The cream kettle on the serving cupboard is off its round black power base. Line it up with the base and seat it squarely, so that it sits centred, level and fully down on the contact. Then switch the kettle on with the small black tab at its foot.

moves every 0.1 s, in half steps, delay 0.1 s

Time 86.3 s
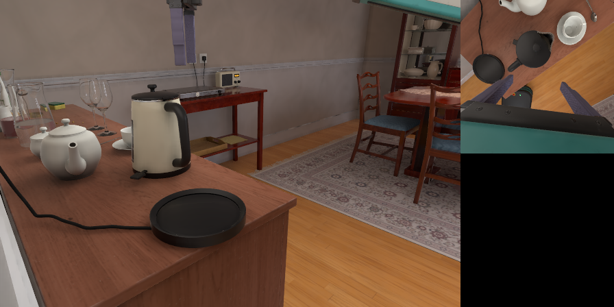C519 R475507442500600500507500600128e497444434

hold
R500502497502502501500
R500504493503506502500
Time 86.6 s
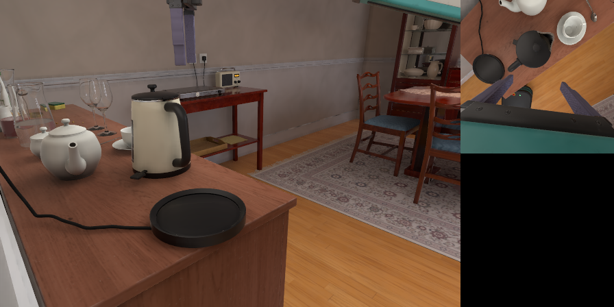C519 R475507442500600500507500600128e497444434

R502506484504512505500
R501510476507518508477
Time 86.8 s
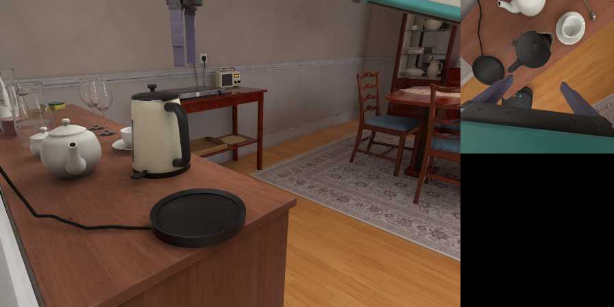C519 R475508441499600501510499600128e498444432

R500514466510524510500
R501516458511530513460
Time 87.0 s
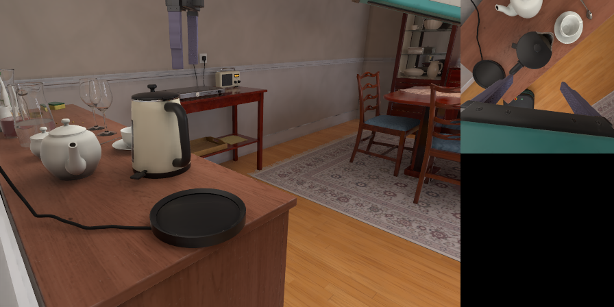C519 R475509439496600504517496598128e500445429

R503518455509534514460
R504518454509536514460
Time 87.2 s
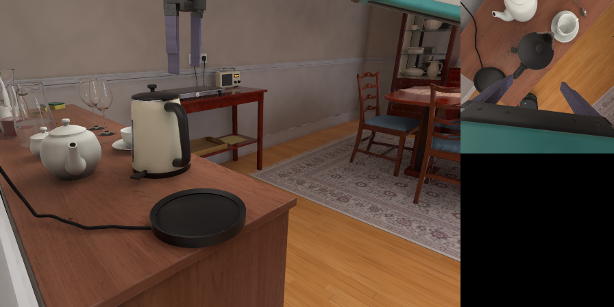C519 R475511434492599509529494596122e503447422

R504518451508536513460
R503518448505536514466
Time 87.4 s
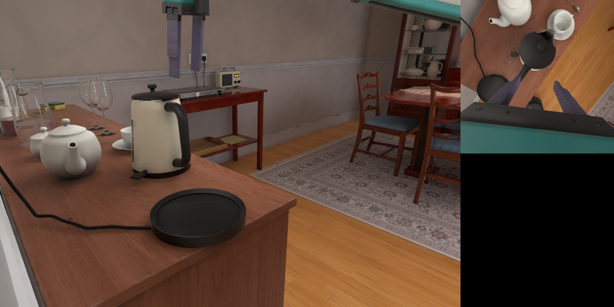C519 R475513429488598514542492591088e506450415

R505522446502536514500
R505528446499536512500
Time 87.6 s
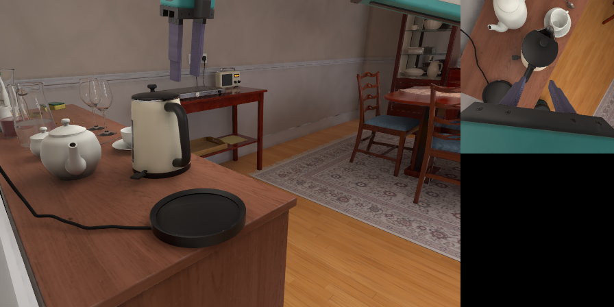C519 R476515424486597517554493584056e509452408

R505530449498534509500
R503530455497530508500
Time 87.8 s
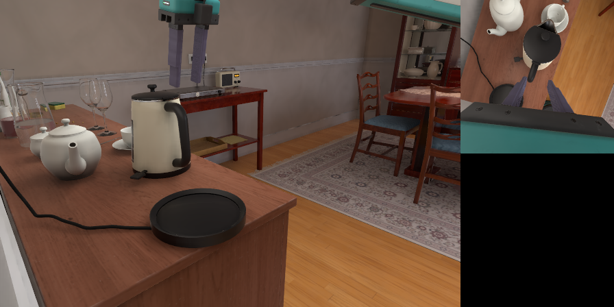C519 R476518418484597519564496576056e511455402

R503524465497522508500
R502518477498514503500
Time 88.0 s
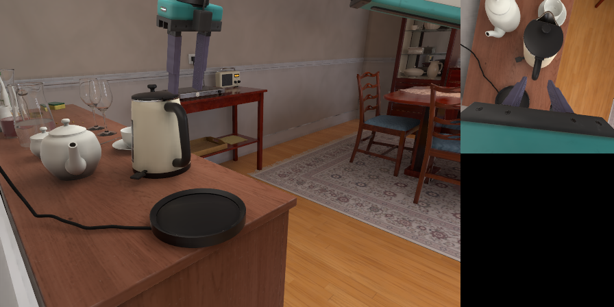C519 R477521413483597520572498569056e512458397

R501510488497508500500
R501504496
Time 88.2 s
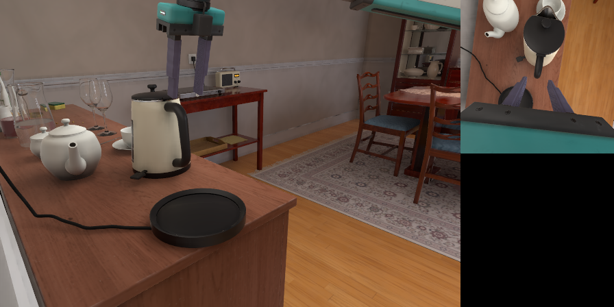C519 R477523411483597520575500566056e513460394

hold
R502500501
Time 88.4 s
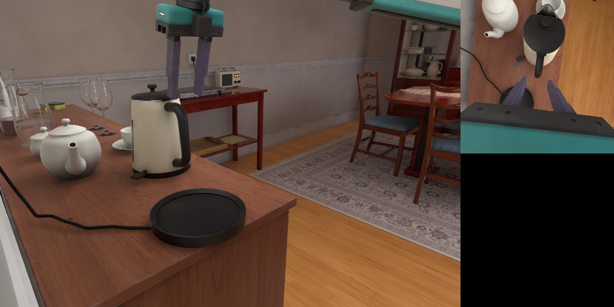C519 R477523411483597519576500565056e513460394

hold
R499502502
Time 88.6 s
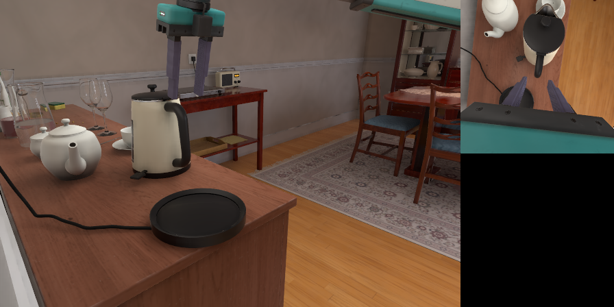C519 R477523411483597519576500565056e513460394

R498508503
R494520508
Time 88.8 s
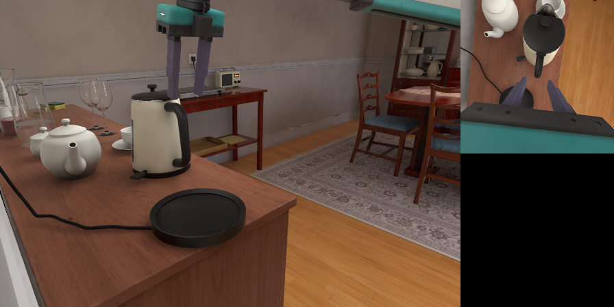C519 R477523411483597519576500566056e513461394

R488536513
R483552520
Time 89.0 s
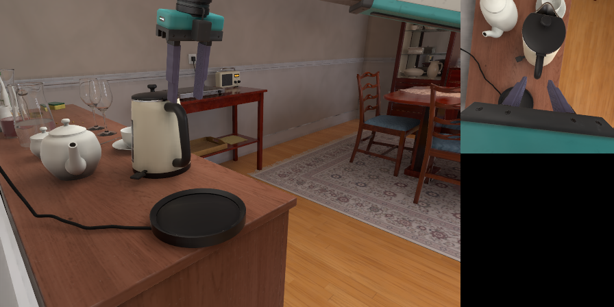C519 R476526412483597519576500566056e512462395

R479566525
R475574527
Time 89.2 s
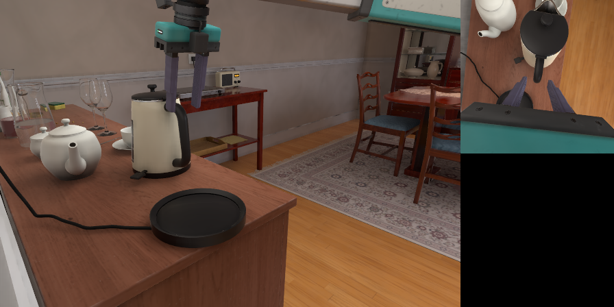C519 R474532415483597519576500565056e511467397

R475574527
R478568526
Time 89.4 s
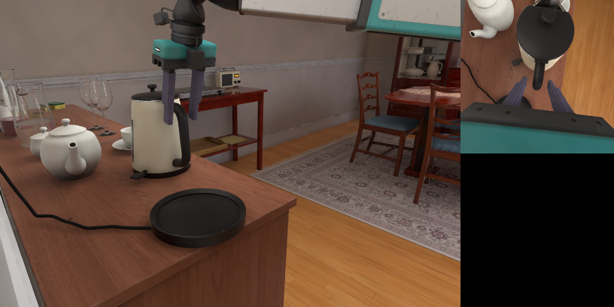C519 R472540417484597519576500566056e508473399

R482556521
R485544517
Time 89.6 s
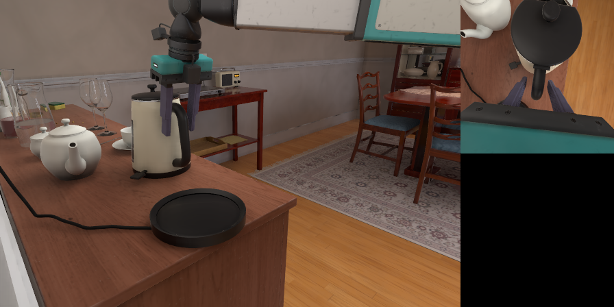C519 R470547420484597519576500565056e506479401

R489534512
R490528510
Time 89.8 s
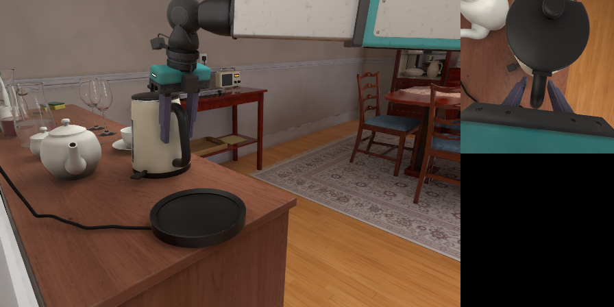C519 R468551422484597519576500566056e505484403

R492520507
R495514506
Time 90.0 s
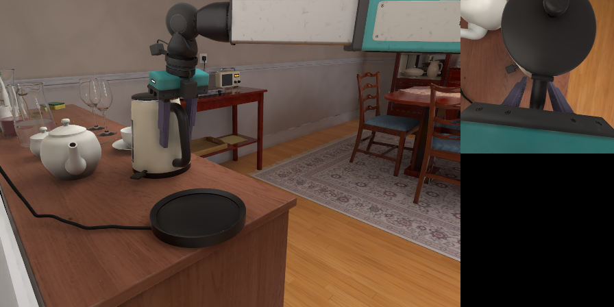C519 R467554423483597519576500566056e504486404

R498508503
hold
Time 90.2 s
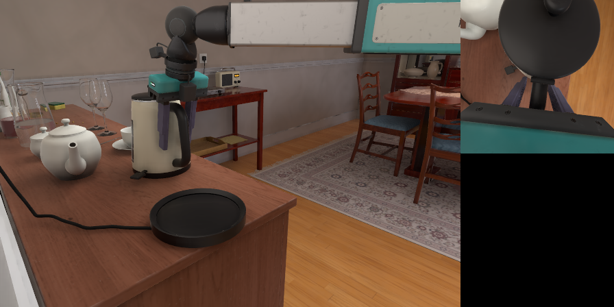C519 R467555423483597519576500566056e503488405

R500500500502500501460
R500498500502500501460
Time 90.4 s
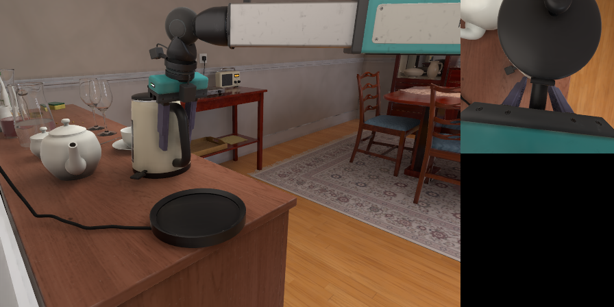C519 R467555423483597519576500566056e503488405

R500500500500500500460
R500500500500500500460
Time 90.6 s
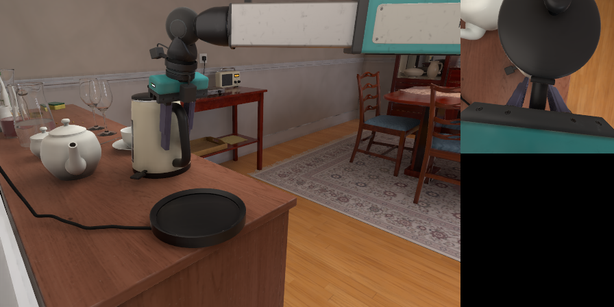C519 R467555423483597520575500566035e503488404

R498500503500500500476
hold
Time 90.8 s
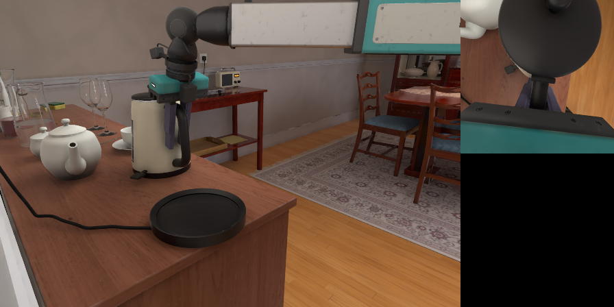C519 R467555423483597519575500566024e503488404

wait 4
R498494503
R498484503
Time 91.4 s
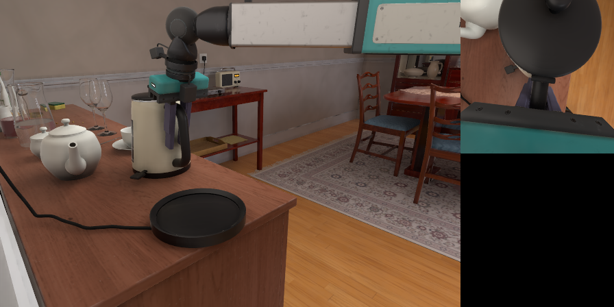C519 R467555423483597519575500566024e503488404

R498468503
R500450500
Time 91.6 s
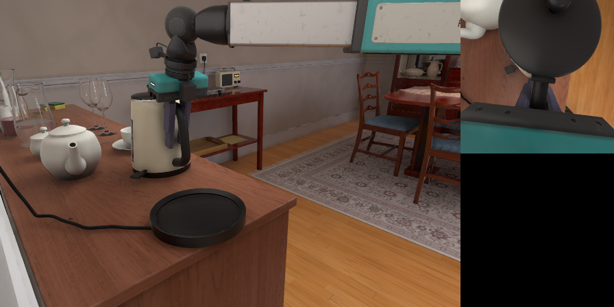C519 R467555423484597518575500566024e503488405

R502440497
R505434489
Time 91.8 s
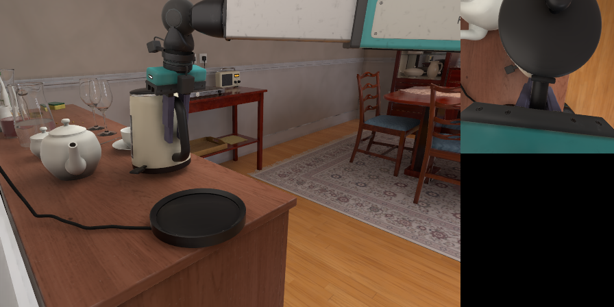C519 R467550423486598517575500566024e502484406

R507450488
R505468489
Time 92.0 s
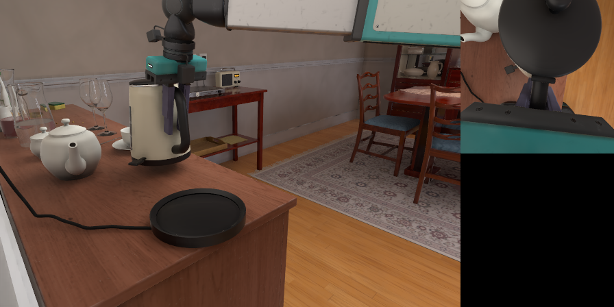C519 R467544421485597517575500566024e502479405

hold
hold
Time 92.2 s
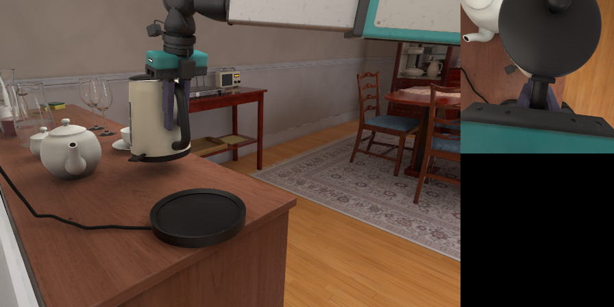C519 R468543420485597517575500566024e503477404

R502490501508500506500
R502488501
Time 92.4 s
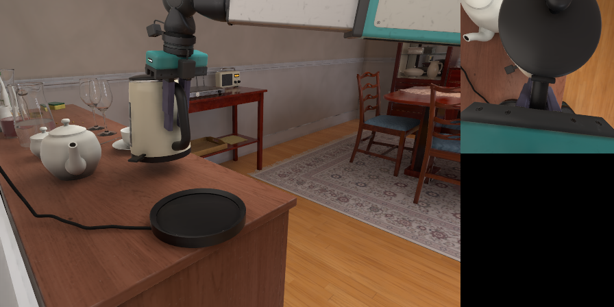C519 R468543420485597517575500566024e503477403

R501488498507500508500
hold
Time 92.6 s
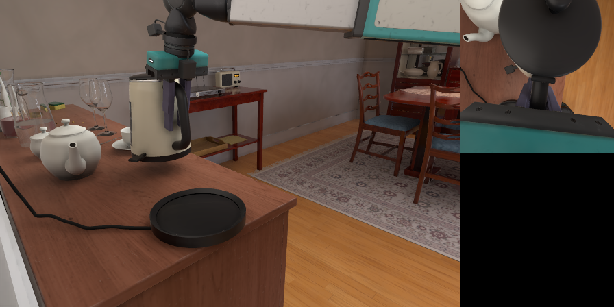C519 R468543421484597519576499566024e504477403

hold
R504488495506500505500
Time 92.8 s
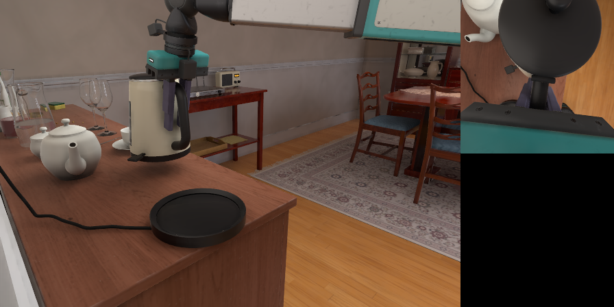C519 R468543420484597518575500566024e504477402

R508486486
R516484472
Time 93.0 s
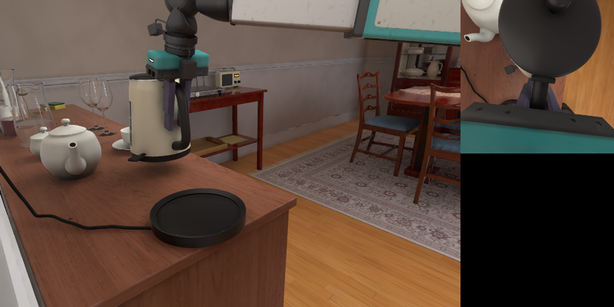C519 R468543420484597519575500566024e504477402

R524482458
R530482442
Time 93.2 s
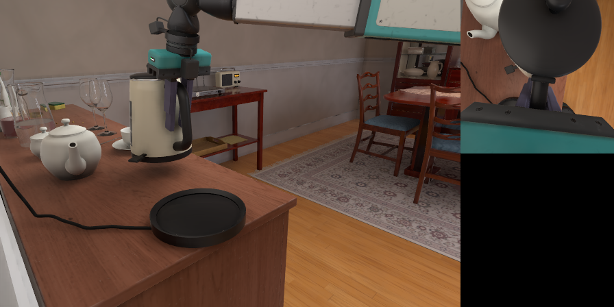C519 R470542416483597519575500566024e506477399

R533482428
R539482417
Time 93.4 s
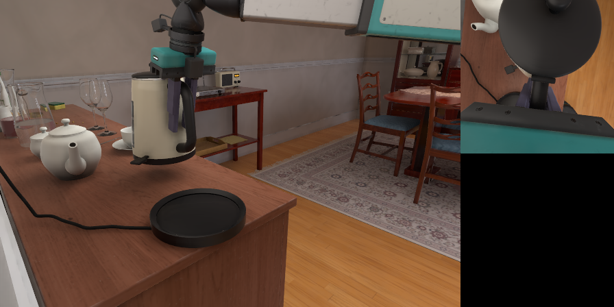C519 R473541410483597519575500566024e509476394

R543484415
R544486413505498504500
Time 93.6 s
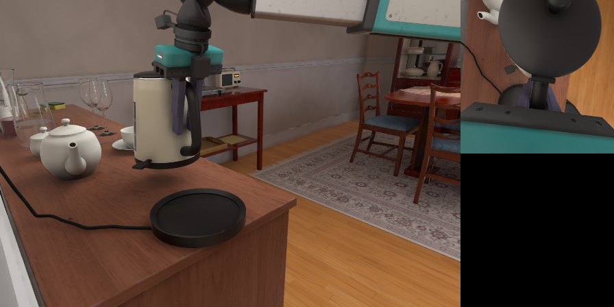C519 R477540401483597520576500566024e513476387

R542488412
R542490412504498505500
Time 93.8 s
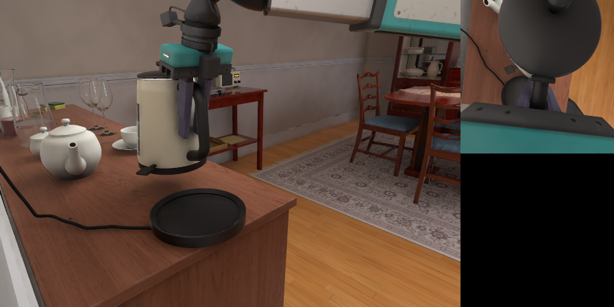C519 R482540391483597520575499566024e517475379

R542492412
R544494413
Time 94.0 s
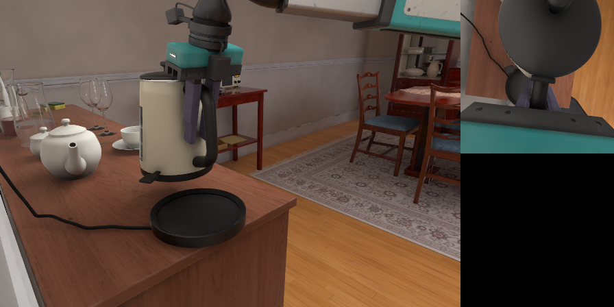C519 R486540382483597520575500566024e522475371

R541496414
R540500418
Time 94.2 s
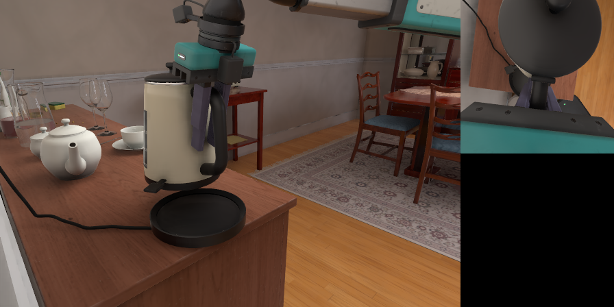C519 R491540373483597520575500566024e527476363

R537504423
R532508436
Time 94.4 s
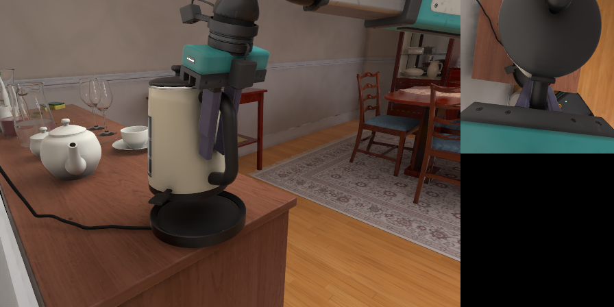C519 R495542364483597520575500566024e531476356

R523510452
R513508472
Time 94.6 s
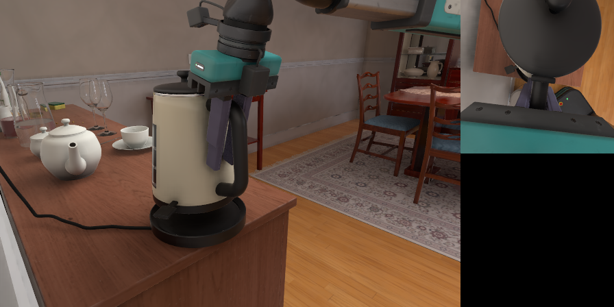C519 R498544358483597519575500566024e534478350

R505504489
R502498497
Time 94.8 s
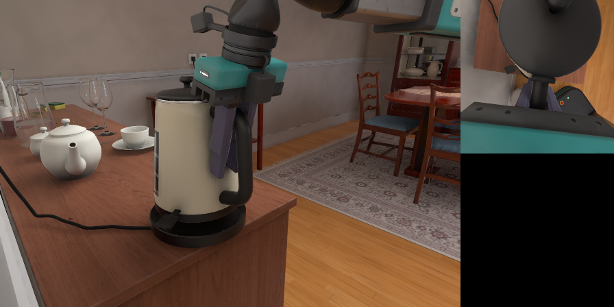C519 R499545355483597519575500566024e535480347

hold
hold
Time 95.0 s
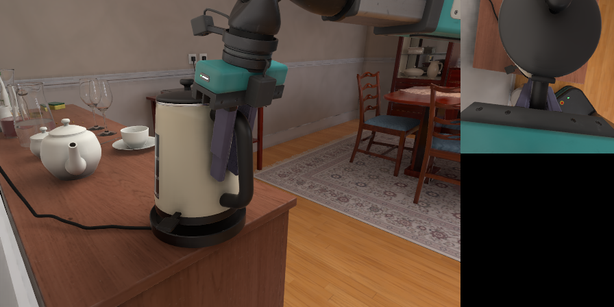C519 R499546355483597519575500566024e535480347

hold
hold
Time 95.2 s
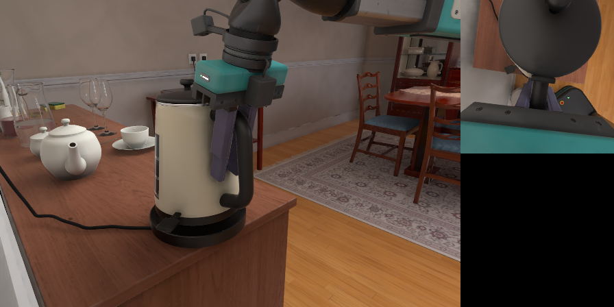C519 R499546355483597519575500566024e535480347

hold
R502490504
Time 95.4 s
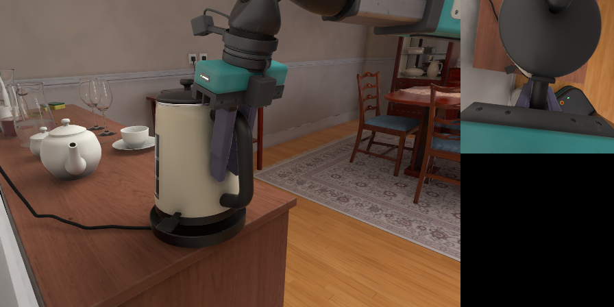C519 R499546355483597519575500566024e535480347

hold
R500488503
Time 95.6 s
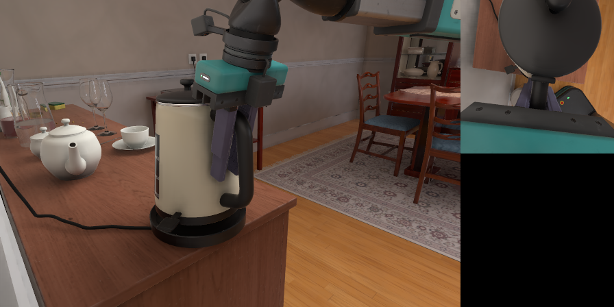C519 R499546355483597519575500566024e535480347

hold
hold
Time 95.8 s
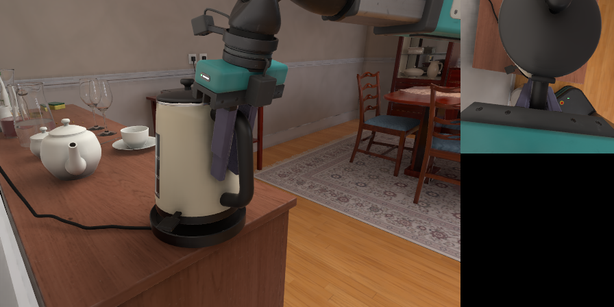C519 R499546355483597519575500566024e535480347

hold
R502496501
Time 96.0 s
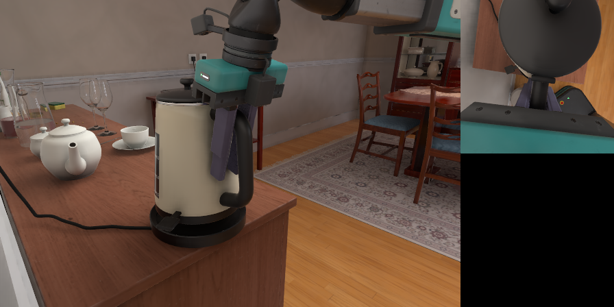C519 R499546355483597519575500566024e535480347

R502500501
R502506501506500505500
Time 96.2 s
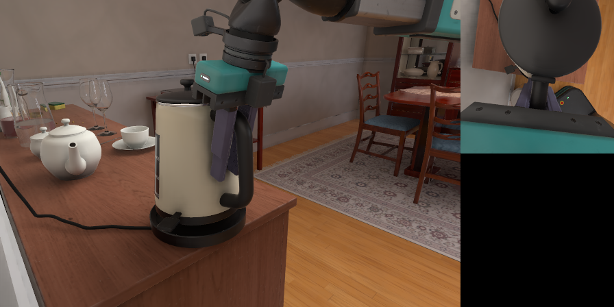C519 R499546355483597519575500566024e535481347

R500508500
R500508500
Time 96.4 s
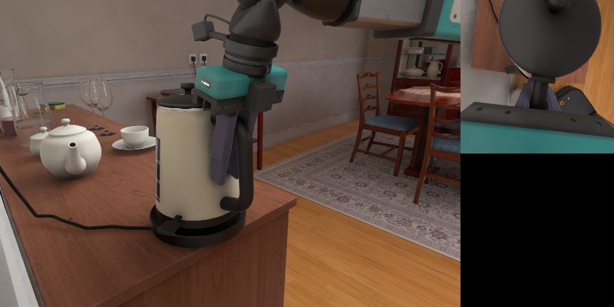C519 R499548355483597520575500566024e536482347

R500506500
R500504503
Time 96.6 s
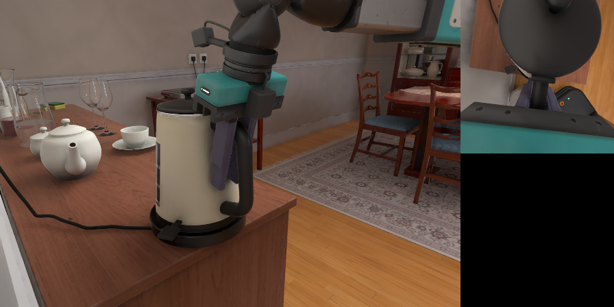C519 R499550355483597520575500567024e535484347

R500508503500500500532
hold
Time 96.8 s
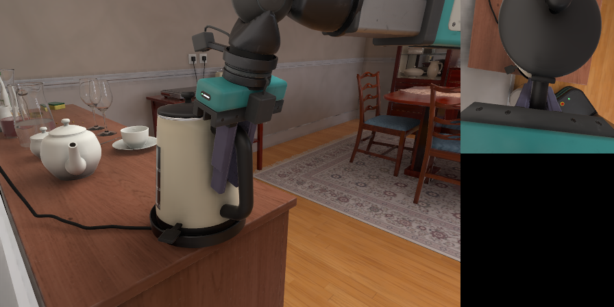C519 R499551355483597519575500567024e535485347

hold
hold
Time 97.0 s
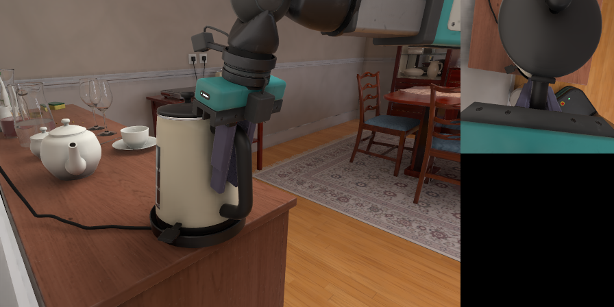C519 R499551356483597519575500567024e535485348

hold
hold
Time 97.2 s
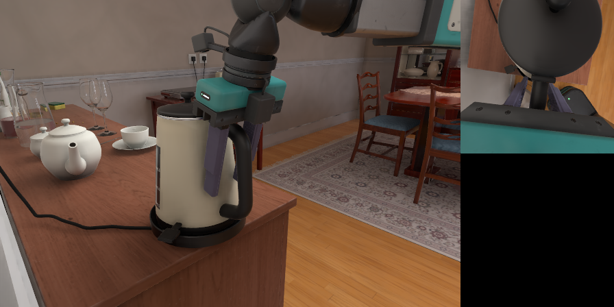C519 R499551356483597519575500567056e535485347

hold
hold
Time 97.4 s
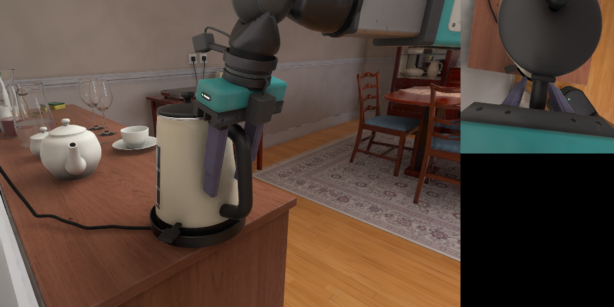C519 R499552356483597519575500567056e535485347

hold
R500500500
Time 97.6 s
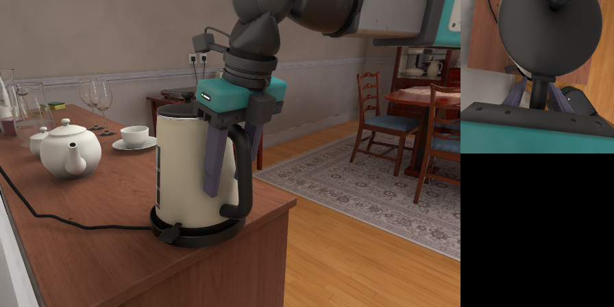C519 R499552356483597520575500567056e535485347

R501502498
hold
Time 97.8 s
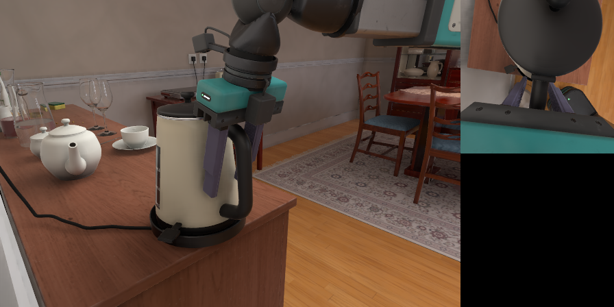C519 R499552356483597520575500567056e535485347

hold
hold
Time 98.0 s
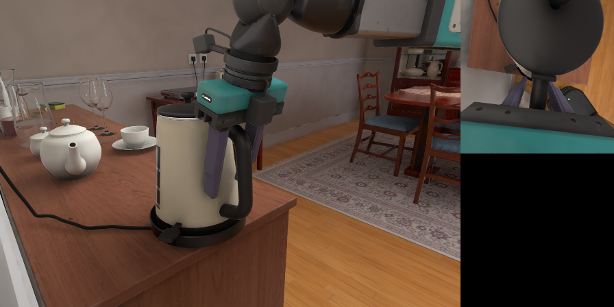C519 R499552355483597520575500567056e535486347

R507498490
R518498479
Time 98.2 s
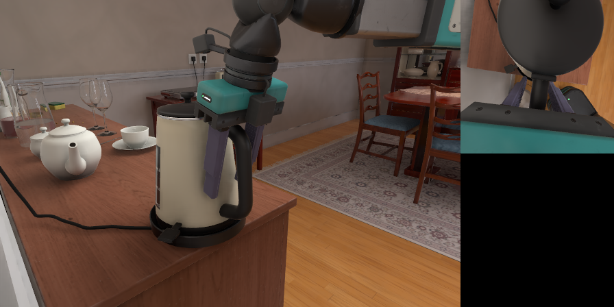C519 R499552355483597520575500567056e535486347

R535498459
R548500441500500500460
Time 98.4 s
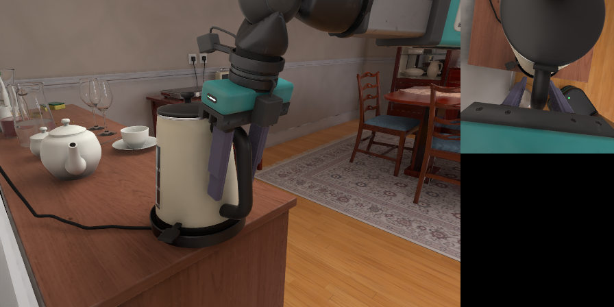C519 R502552352483597520575500566056e537485345

R549502427502506501460
R538502424502512501460
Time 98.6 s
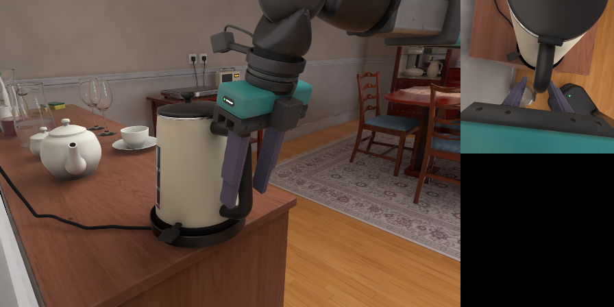C519 R507552345483596520575500566056e542485340

R507504433502518501500
R475506449502524501500
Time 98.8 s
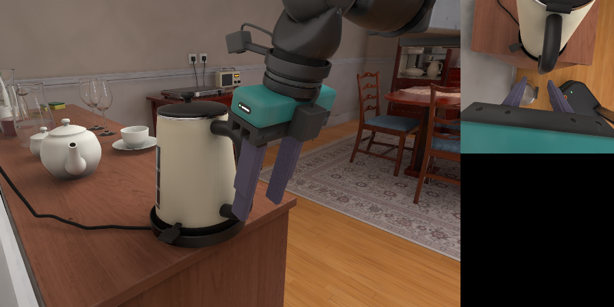C519 R510552337483596522578500562048e546486333

R445506474503530500463
R426504496504534501500
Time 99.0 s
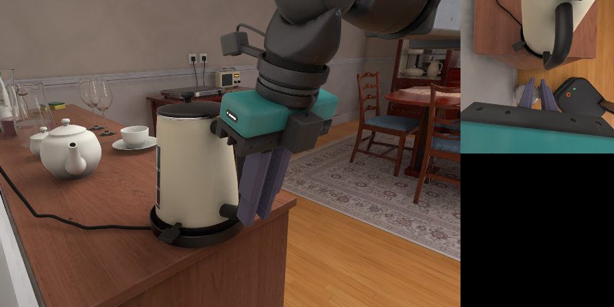C519 R507553333485596525584500554006e542487327

R421504514503536502500
R421506526503538502500
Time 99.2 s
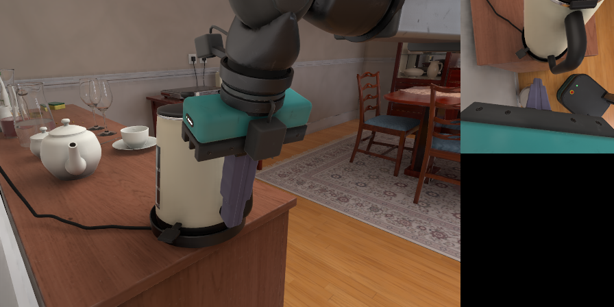C519 R498553333488595528590499543000e533487323

R420510538505536504500
R421514544505532504500
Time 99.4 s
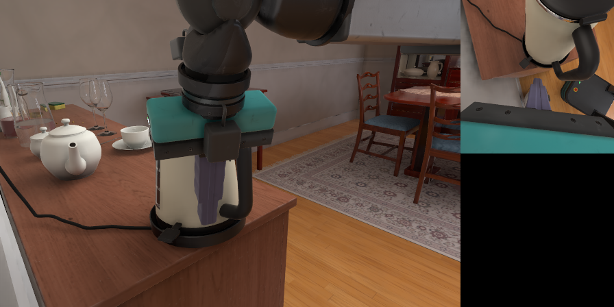C519 R490554336491595531595499530000e522488323

R431524546503524502500
R446534543502514501500
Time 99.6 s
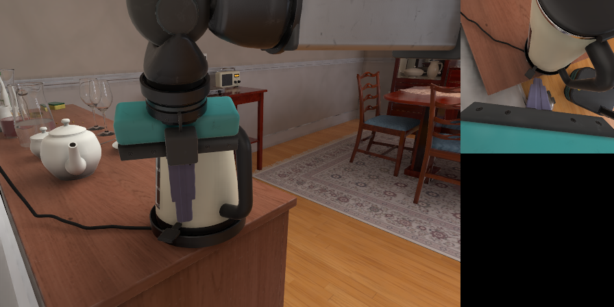C519 R482556341494594533598499519000e512490325

R467538528502506501500
R486536512
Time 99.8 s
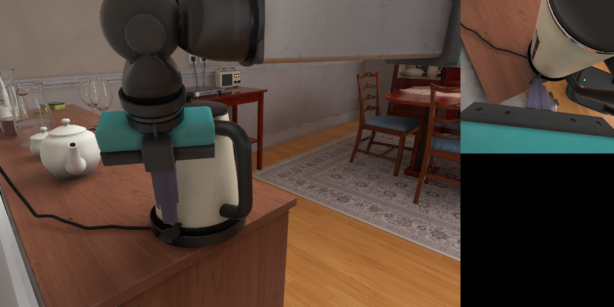C519 R477560345496594534599499515000e505493328

R496530502
R500524500
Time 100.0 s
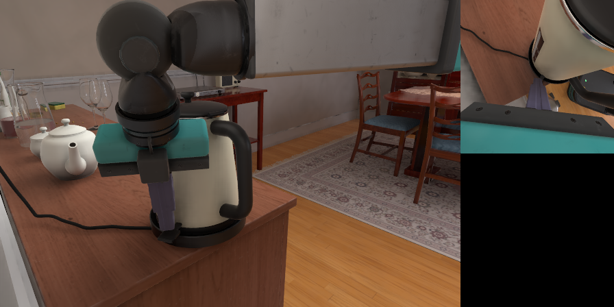C519 R476563346496594534599499515000e503496329

R500520500
R500516500
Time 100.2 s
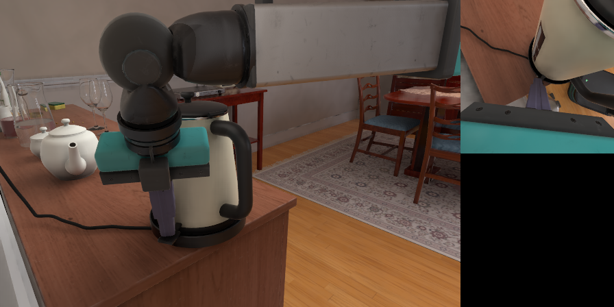C519 R476566346495594534599500515000e503498329

hold
hold
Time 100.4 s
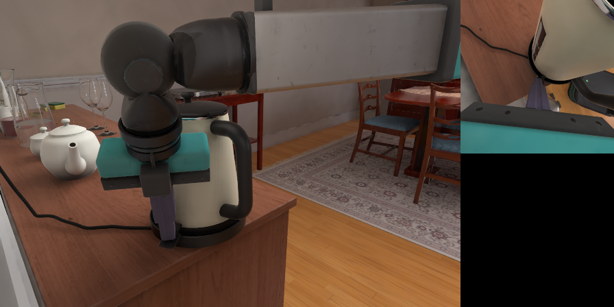C519 R476567346495594534599500515000e503500329

R501492498
R501478496499500502540
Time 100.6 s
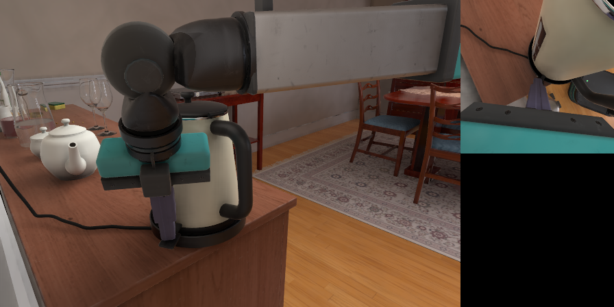C519 R476567346495594534599500515000e503500329

R501456488499500502540
R503438480500500500540
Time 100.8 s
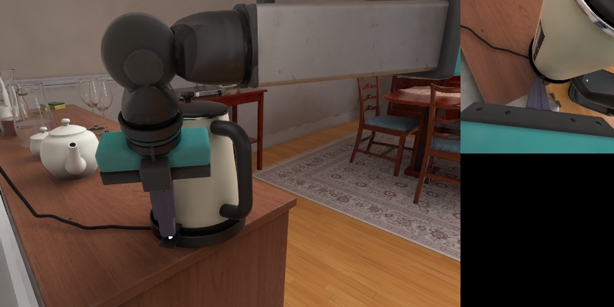C519 R476564346495594534599500515000e504498329

R505424469501500498540
R505418459500500500540
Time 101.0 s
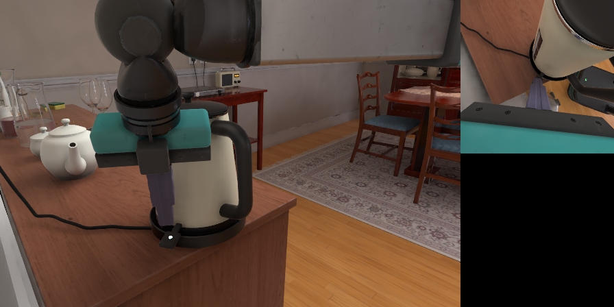C519 R476557343495594534599500515002e504493327

R506424455500500500540
R506438458500500500526
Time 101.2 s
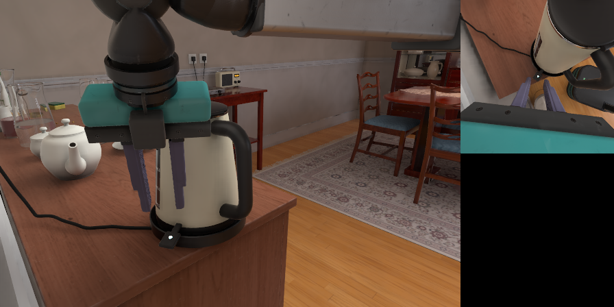C519 R477548338495594534599500515045e504485324

R505456469
R503472480
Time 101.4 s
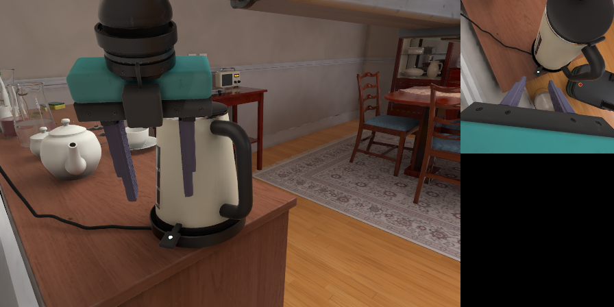C519 R478542334494594534599500515060e505480320

R502488491
hold
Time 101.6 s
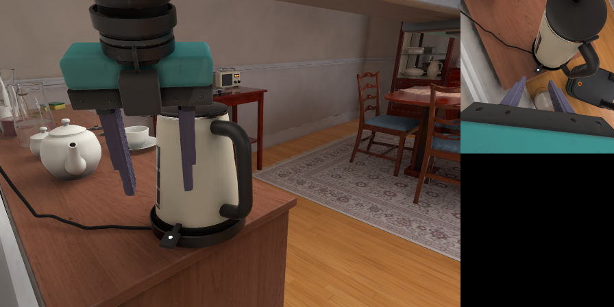C519 R478540332494594534599500515060e505477318

hold
hold
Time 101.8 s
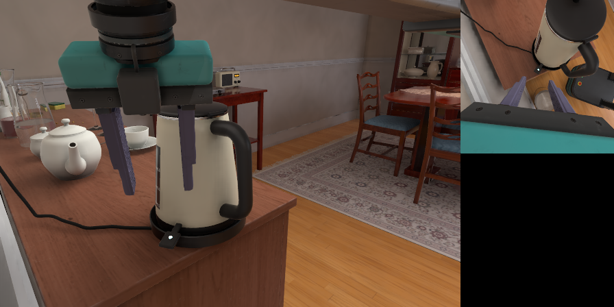C519 R478540332495594534599500515060e505476317

hold
hold
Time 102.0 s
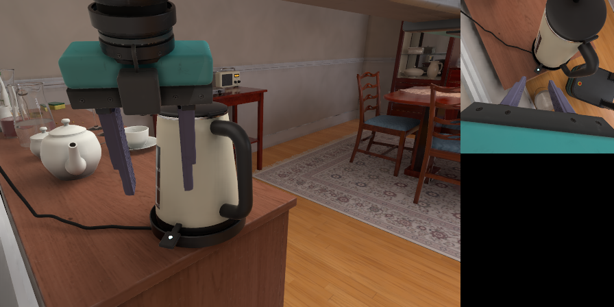C519 R478540332495594534599500515060e505476317

hold
hold
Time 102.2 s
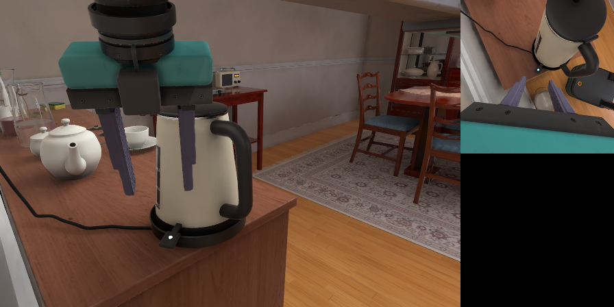C519 R478540332495594534599500515060e505476317

hold
hold
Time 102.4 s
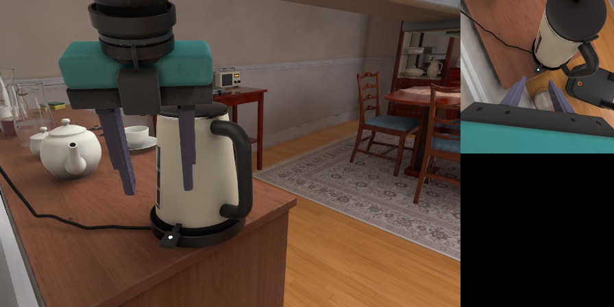C519 R478540332495594534599500515060e505476317

done
